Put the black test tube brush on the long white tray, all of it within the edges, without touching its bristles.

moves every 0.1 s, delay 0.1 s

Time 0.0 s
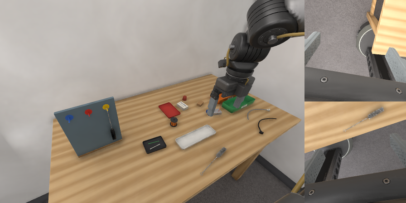C536 R562581346500600500593500536110e609493307 L369567284500600500593500536110e367490221

hold
B497500505
B489500517
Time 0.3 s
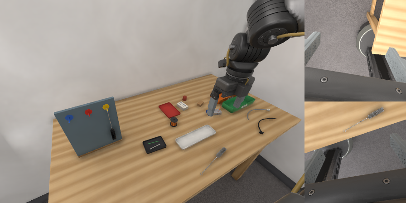C536 R562581346500600500593500536110e609493307 L369567284500600500593500536110e367490221

B479499533
R499498496 L500499495 B469499548
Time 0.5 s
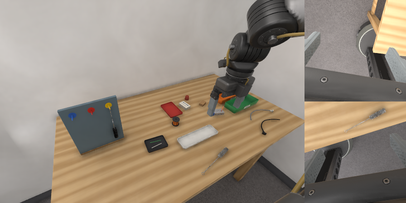C536 R562581346500600500593500536110e610493305 L369568284500600500593500536110e367490222

L499498493 B462498559
B458498565
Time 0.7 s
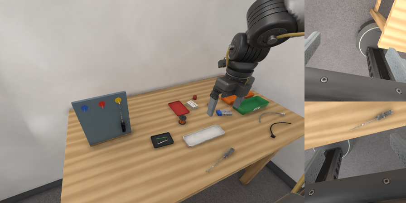C536 R562581346500600500593500536110e610493306 L369568284500600500593500536110e367490225

R500500500 L500499498 B455497570
B457497566
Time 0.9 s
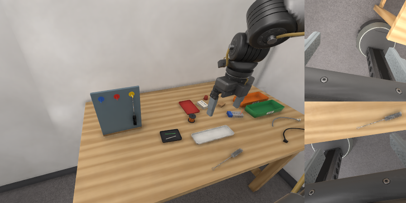C536 R562580346500600500593500536110e611493307 L369568284500600500593500536110e367490227

B461498561
L501500501 B468498548
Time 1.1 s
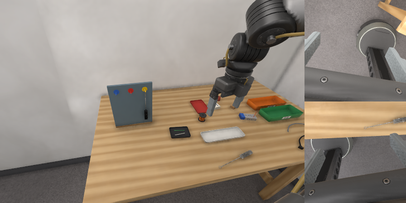C536 R562580346500600500593500536110e609493308 L369567283500600500593500536110e367490221

B476499536
R501501502 L501501504 B485499521
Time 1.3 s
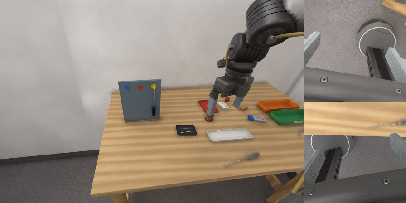C536 R562580346500600500593500536110e609493308 L369567284500600501593500536110e367490225

hold
R502502503 L501501505
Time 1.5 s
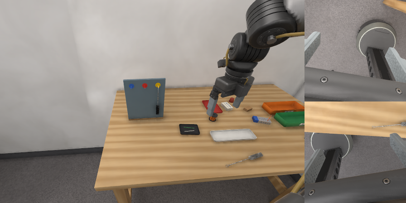C536 R562580346500600500593500536110e609493308 L369567284500600501593500536110e367490221

hold
hold
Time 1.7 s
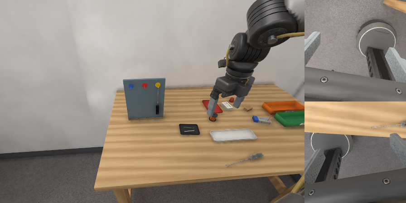C536 R562581346500600500593500536110e609493307 L369568284500600500593500536110e367490220

hold
hold
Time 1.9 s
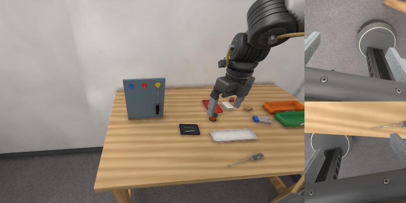C536 R562581346500600500593500536110e609493306 L369568284500600500593500536110e367490220

hold
hold
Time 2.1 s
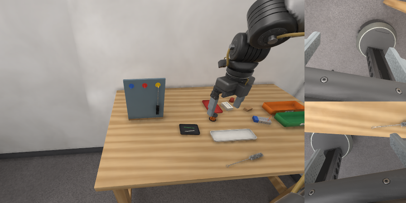C536 R562581346500600500593500536110e609493307 L369568284500600500593500536110e367490221

hold
hold
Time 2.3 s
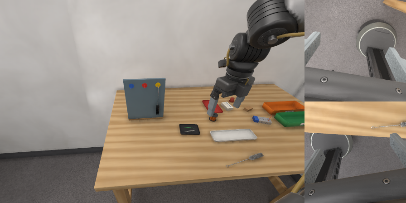C536 R562581346500600500593500536110e609493307 L369568284500600500593500536110e367490221

hold
R500503499e500503500 L500503499e500503500
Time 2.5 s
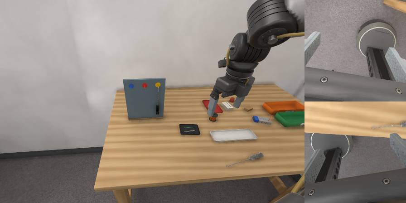C536 R562581346500600500593500536110e609493307 L369568284500600500593500536110e367490221

R500509500e500509500 L500509500e500509500
R500516500e500516500 L500516500e500516500
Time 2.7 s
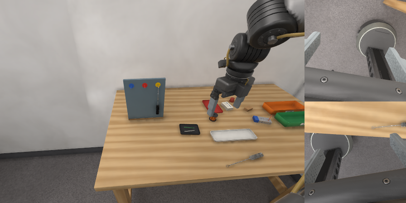C536 R562581346500600500593500536110e609493307 L369568284500600500593500536110e367490221

R500522501e500521501 L500522501e499521500
R500527500e501524503 L500527500e498524501
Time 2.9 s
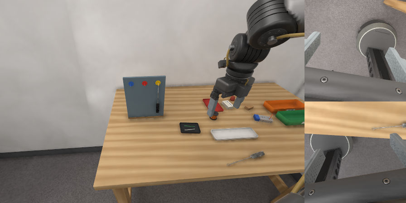C536 R562581346500600500593500536110e609492307 L369568284500600500593500536110e367489221

R500525500e500523502 L500525500e498523500
R500522500e500522500 L500522499e499522500
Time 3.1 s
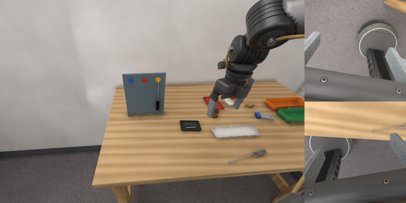C536 R562583346500600500593500536110e609493308 L369569284500600500593500536110e367490221

R500520500e500521499 L500520500e500521500
R500521499e500521500 L500521500e500521500
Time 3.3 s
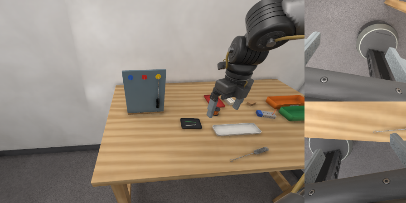C536 R562582346500600500593500536110e609493308 L369569284500600500593500536110e366490221

R500521500e500521500 L500521500e500521500
R500521500e500521500 L500521500e500521500
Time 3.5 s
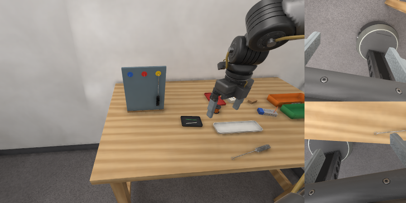C536 R562583346500600500593500536110e609493308 L369570284500600500593500536110e366490221

R500520500e500521499 L500520500e501520500
R500520500e500521499 L500520500e501521500
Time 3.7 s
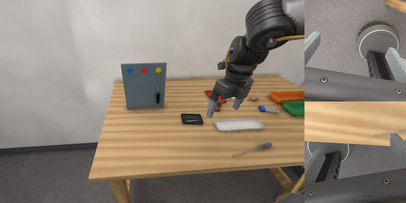C536 R562583346500600500593500536110e609494308 L369569284500600500593500536110e367491221

R500521500e500522499 L500521499e500522500
R500521500e500522500 L500521500e500522500
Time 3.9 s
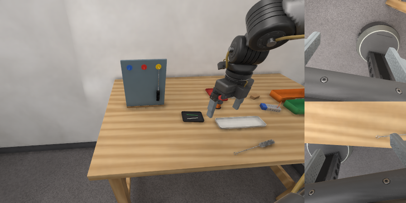C536 R562582346500600500593500536110e609493308 L369569284500600500593500536110e367490221

R500519500e500521499 L500519500e501520500
R500513500e500517497 L500513500e503517499
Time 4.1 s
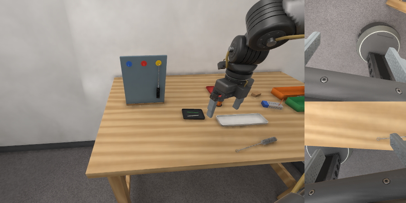C536 R562582346500600500593500536110e609493308 L369569284500600500593500536110e367490221

R500506500 L500506500
hold
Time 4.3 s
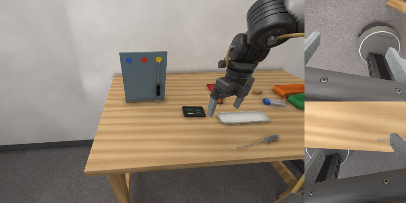C536 R562581346500600500593500536110e609493307 L369567284500600500593500536110e367490221

hold
hold
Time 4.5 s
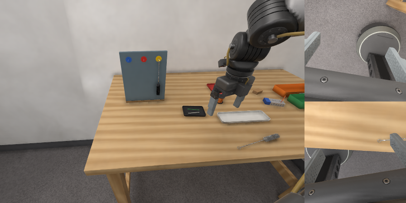C536 R562580346500600500593500536110e609493307 L369567284500600500593500536110e367490221

hold
hold
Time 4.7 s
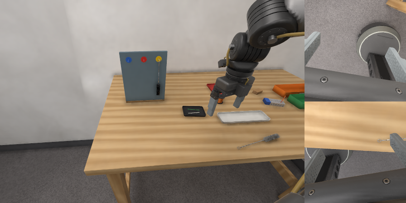C536 R562581346500600500593500536110e609493307 L369568284500600500593500536110e367490221

R495501505504500502460
R488501512508500503460
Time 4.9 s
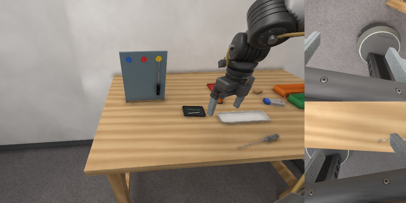C536 R562581346500600501593500536110e609493307 L369568284500600500593500536110e367490221

R481501519513500505460
R477501523516500506460
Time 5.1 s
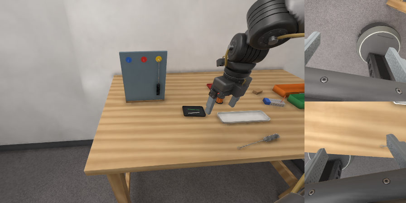C536 R559581349497600508593500536092e609494307 L369567284500600500593500536110e367490221

R475501525518500507460
R474500526519500508460
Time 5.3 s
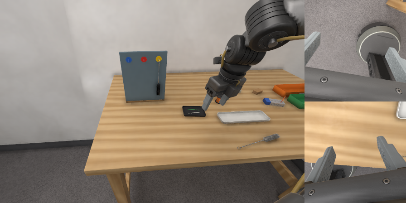C536 R554581354493598519593500536063e609495308 L369568284500600500593500536110e367490221

R474500526519500508468
R474499526519499508500
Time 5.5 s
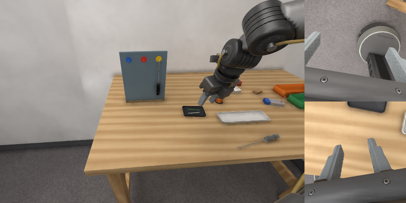C536 R549581360488594532593500536034e609496309 L369568284500600500593500536110e367490221

R474499526519499507500
R474499526519500508500
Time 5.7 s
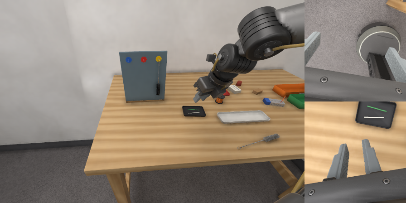C536 R544581365483588544593500536024e608497311 L369568284500600500593500536110e367490221

R474499526519500508500
R475499525519500508500
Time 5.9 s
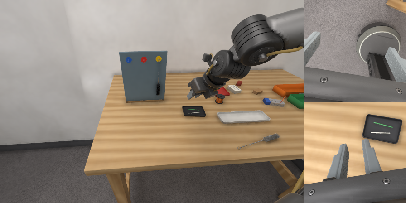C536 R538581370479581555593500536024e606498314 L369568284500600500593500536110e367490221

R475498525519500507500
R475498525519499507500
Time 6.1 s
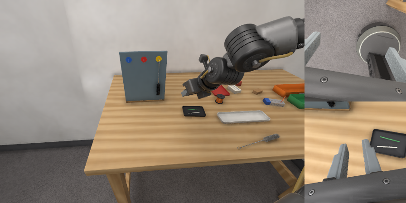C536 R532581377474569567593500536024e602500320 L369568284500600500593500536110e367490221

R475497524518499507500
R475497524519500508500
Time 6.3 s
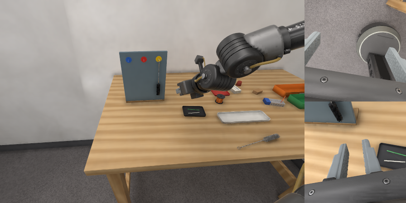C536 R527580382471559575593500537024e599503324 L369568284500600500593500536110e367490221

R474497525519500508500
R474497524519499508500
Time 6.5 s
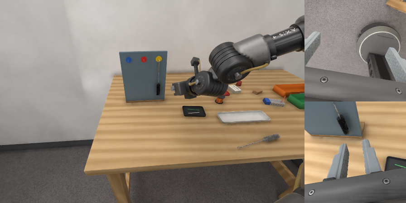C536 R523580385468550581593500537024e597504327 L369568284500600500593500536110e367490221

R474497524519499508500
R476497522519499507500
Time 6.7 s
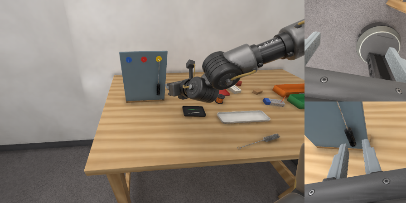C536 R516579392465534587593500537024e595514334 L369568284500600500593500536110e367490221

R481498517515499506500
R489497513511500504500
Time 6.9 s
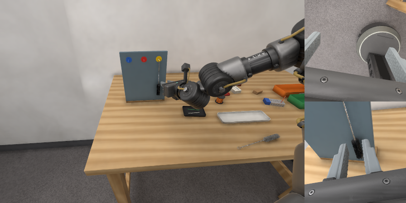C536 R512579395464523590593500538024e597524338 L369568284500600500593500536110e367490221

hold
R499497502503500501500
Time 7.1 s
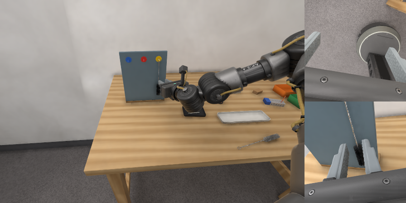C536 R511579397464519591593500537024e597529339 L369568284500600500593500536110e367490221

hold
R500499500
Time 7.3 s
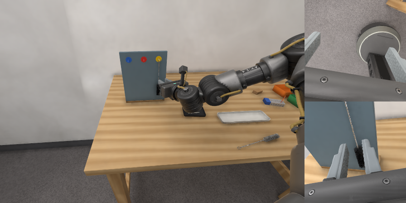C536 R511578397464518591593500537024e598530339 L369568284500600500593500536110e367490221

hold
hold
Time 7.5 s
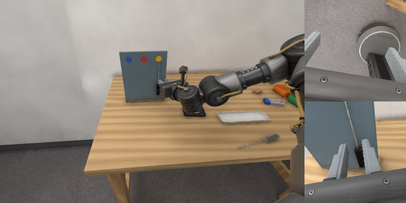C536 R511578397464517591593500537024e598530339 L369568284500600500593500536110e367490221

R496499507e489489502 L500500499
R493499515e481482503
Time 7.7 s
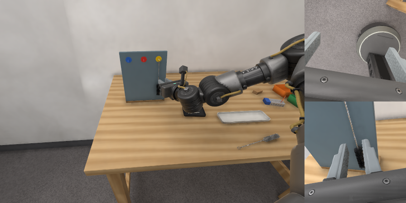C536 R510578398464518591593500537024e596529340 L369568284500600500593500536110e367490221

R490498521e479486504
R490500523
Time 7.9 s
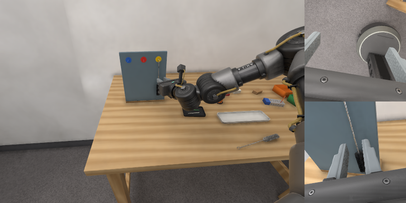C536 R509578401463517591593500537024e594526340 L369568284500600500593500536110e367490221

R492499519
R496500512
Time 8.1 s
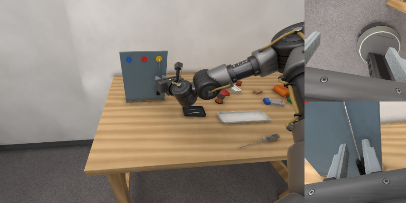C536 R507578406463517591593500537024e591525341 L369568284500600500593500536110e367490221

R499500505
hold
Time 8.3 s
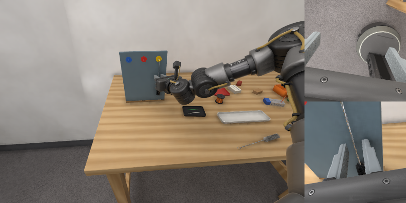C536 R506578408464517591593500537024e589525342 L369567284500600500593500536110e367490221

hold
R500500500500500500476
R500500500
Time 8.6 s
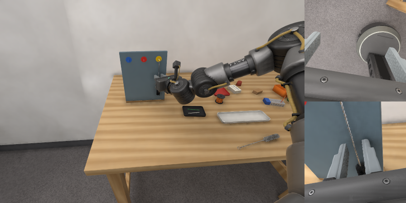C536 R506578408463517591593500537024e589525342 L369568284500600500593500536110e367490221

hold
hold
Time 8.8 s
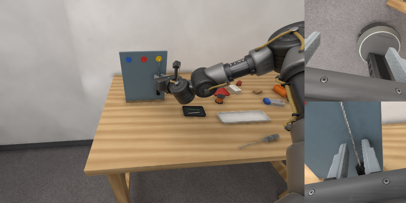C536 R506578409464517591593500537016e589525342 L369568284500600500593500536110e367490221

hold
hold
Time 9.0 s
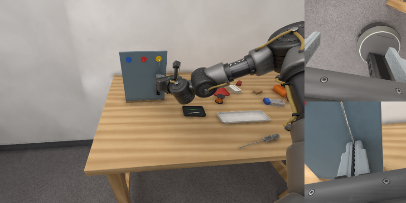C536 R506578408463517591593500537001e589525342 L369568284500600500593500536110e367490221

R500499499
R500498494
R501496488
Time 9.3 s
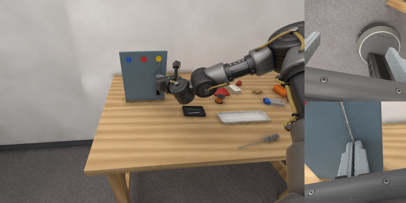C536 R506578408463517591593500537001e589525342 L369568284500600500593500536110e367490221

R502495482
R502494477500500499500
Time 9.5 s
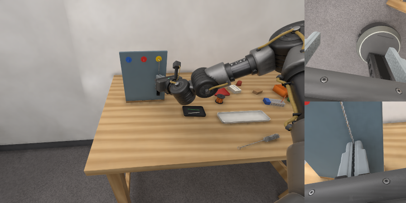C536 R506577406463517591593500537001e590525341 L369568284500600500593500536110e367490221

R505495478497497495500
R510497481493493490500
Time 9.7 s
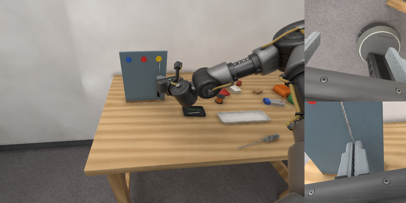C536 R507576400463518591593499538001e592522339 L369568284500600500593500536110e367490221

R518499485491491486500
R524501486490491484500
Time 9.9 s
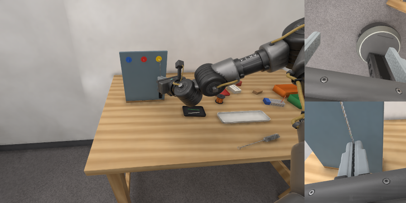C536 R509575397460526588590494543001e597518335 L369568284500600500593500536110e367490221

R529503488490490484500
R533504488490490485500
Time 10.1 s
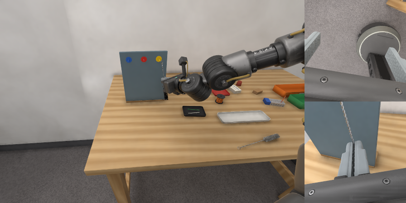C536 R514575394457536583586487550001e603515330 L369568284500600500593500536110e367490221

R538506489490490485500
R542507489490490484500
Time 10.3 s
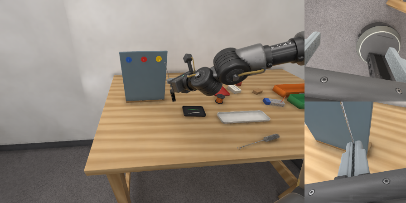C536 R521576391456546577580482557001e610515324 L369568284500600500593500536110e367490221

R545508489490490484500
R548509490490491485500
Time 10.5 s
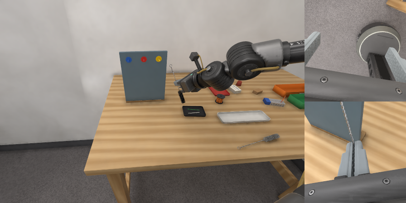C536 R528577390456554572575478562001e614515322 L369568284500600500593500536110e367490221

R550510491490491485500
R552512491490490484500e523511480
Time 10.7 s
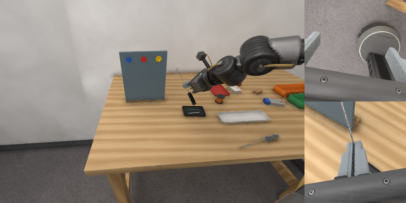C536 R538579387458563565568475569001e621516316 L369568284500600500593500536110e367490221

R553513492491490484500
R554514492491491484500
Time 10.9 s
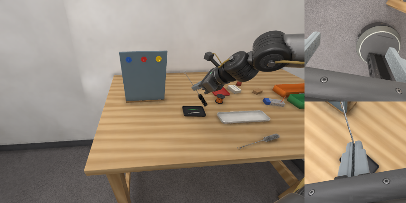C536 R548582385460572557560473576001e626519312 L369568284500600500593500536110e367490221

R554514493491491484500
R553515493490490484500
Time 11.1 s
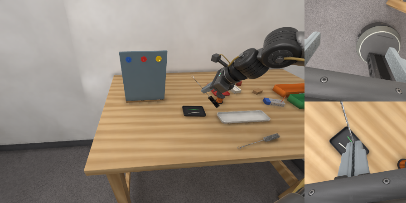C536 R562585383466581547549473582001e630521307 L369567284500600500593500536110e367490221

R552516494490490484500
R550516494491491484500
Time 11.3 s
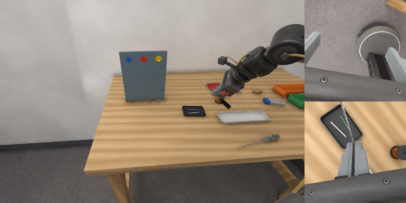C536 R572588381472588539540474588001e630521306 L369567284500600500593500536110e367490221

R548516495491491483500
R547516496491490483500 L500500500
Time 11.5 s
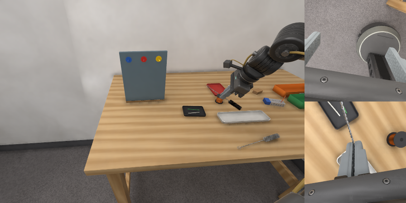C536 R582592380479593531531476592001e629518306 L369567284500600500593500536110e367490221

R542516496491490484500
R539517497491490484500
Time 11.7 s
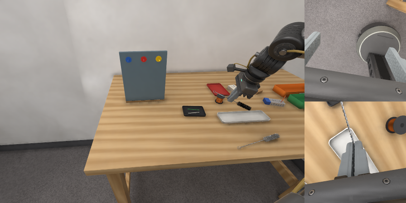C536 R592595379488596524522479595001e626516308 L369567284500600500593500536110e367490221

R533517497491490484500
R528517498491490484500
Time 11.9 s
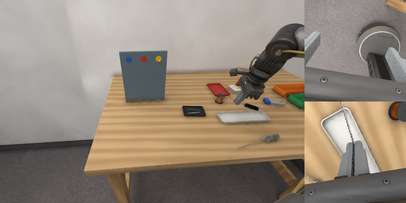C536 R598598378494598518515483597001e625514310 L369567284500600500593500536110e367490221

R522517498491490484500
R516516499491491485500
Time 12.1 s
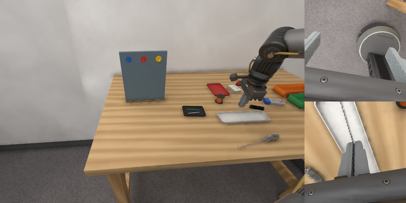C536 R605602377507599510504490599001e617511316 L369567284500600500593500536110e367490221

R509513499493493487500
R504509499495495491500
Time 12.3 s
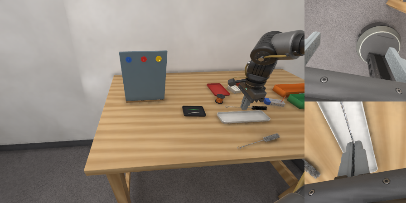C536 R607605377514599505499495600001e614511319 L369567284500600500593500536110e367490221

R501504499497497495500
hold
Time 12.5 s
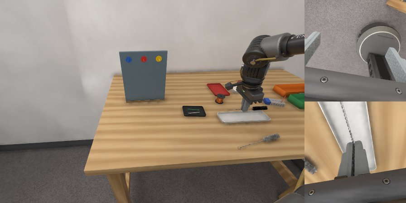C536 R608607377522598502494500600001e608510323 L369568284500600500593500536110e367490221

hold
hold
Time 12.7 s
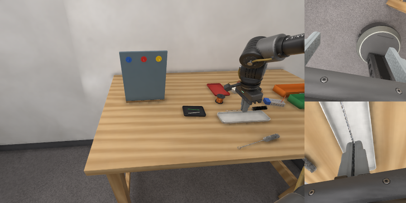C536 R608607377523597501494500600001e608510324 L369567284500600500593500536110e367490221

hold
R501507500
R501515500
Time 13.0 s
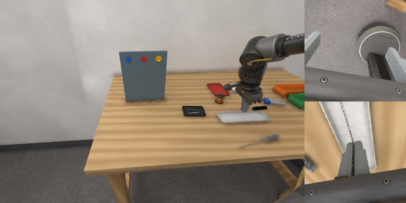C536 R608607377523597501494500600001e608510323 L369567284500600500593500536110e367490221

R500521500501500501500
R500520500
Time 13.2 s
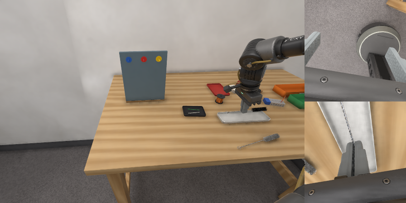C536 R609610377523597501494500600001e608512324 L369567284500600500593500536110e367490221

R500515499
R500509499
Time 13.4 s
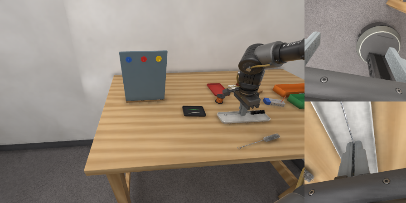C536 R608615377522598502494499600001e609514325 L369567284500600500593500536110e367490221

R499504500
hold
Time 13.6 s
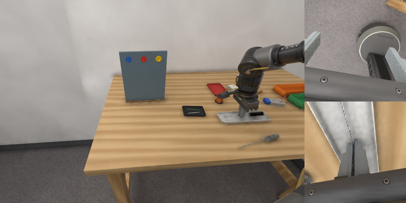C536 R608617377522598502494499600001e610516326 L369567284500600500593500536110e367490221

R500500500
hold
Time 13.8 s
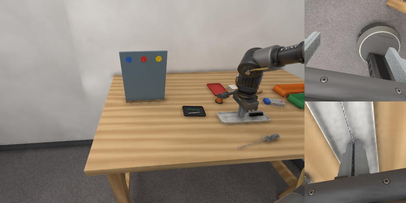C536 R608617377522598502494499600001e610516326 L369567284500600500593500536110e367490221

hold
R500500500500500500518
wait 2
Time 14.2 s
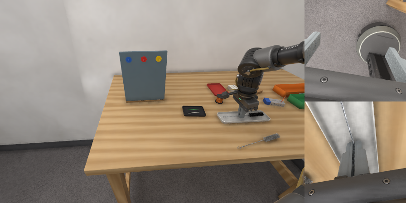C536 R608617377522598502494499600007e610516326 L369567284500600500593500536110e367490221

hold
hold
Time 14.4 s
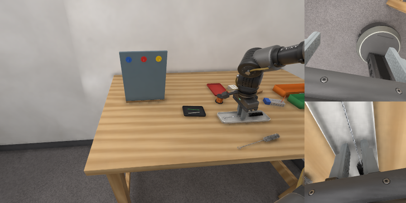C536 R608617377522598502494499600019e610516326 L369567284500600500593500536110e367490221

hold
R500494500
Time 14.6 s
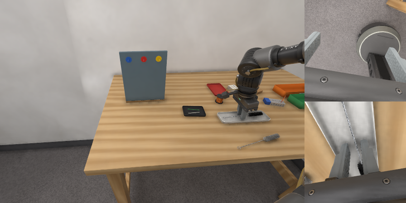C536 R608617377522598502494499600019e610516326 L369567284500600500593500536110e367490221

R500484500
R500470499
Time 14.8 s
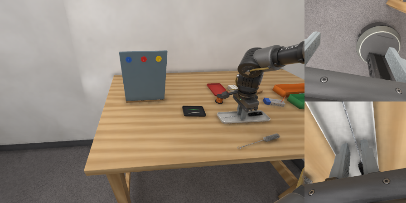C536 R608616377522598502494499600019e609514325 L369567284500600500593500536110e367490221

R500459499
R500453499
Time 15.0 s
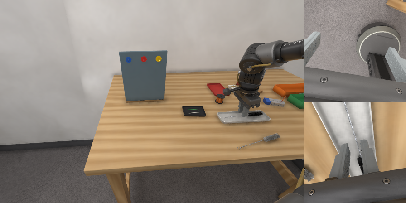C536 R608609377522598502494499600019e609510322 L369567284500600500593500536110e367490221

R500451500
R500457500
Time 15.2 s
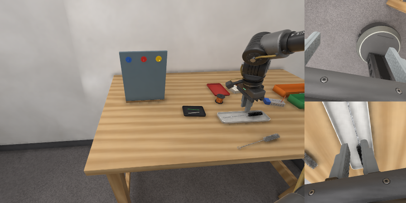C536 R608599377522598502494499600019e608505319 L369567284500600500593500536110e367490221

R500467500
R500481499
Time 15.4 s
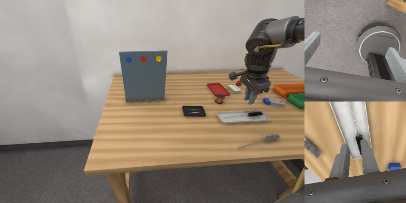C536 R608590377522598502494499600019e606501318 L369567284500600500593500536110e367490221

R500492500
hold
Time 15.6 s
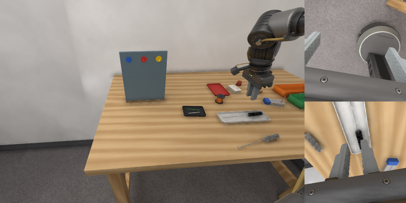C536 R608587377522598502494499600019e606500317 L369567284500600500593500536110e367490221

hold
hold
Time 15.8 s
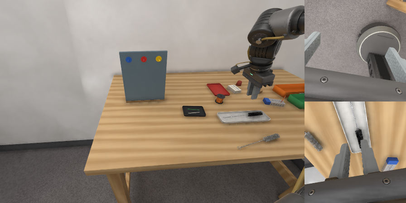C536 R608587377522598502494499600019e606500317 L369567284500600500593500536110e367490221

hold
hold
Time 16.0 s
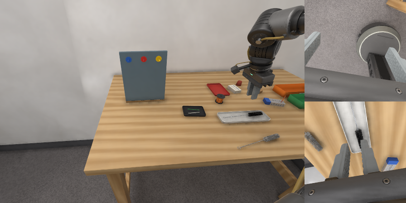C536 R608587377522598502494499600019e606500317 L369567284500600500593500536110e367490221

hold
hold
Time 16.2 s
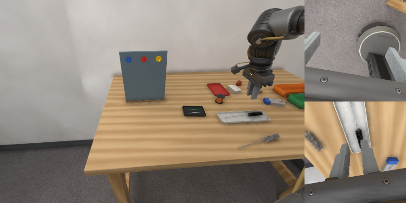C536 R608587377522598502494499600019e606500317 L369567284500600500593500536110e367490221

hold
hold
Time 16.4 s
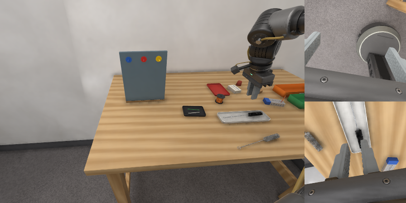C536 R608587377522598502494499600019e606500317 L369567284500600500593500536110e367490221

hold
hold
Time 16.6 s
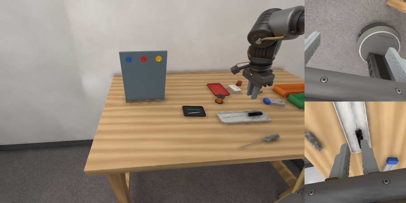C536 R608587377522598502494499600019e606500317 L369567284500600500593500536110e367490221

done
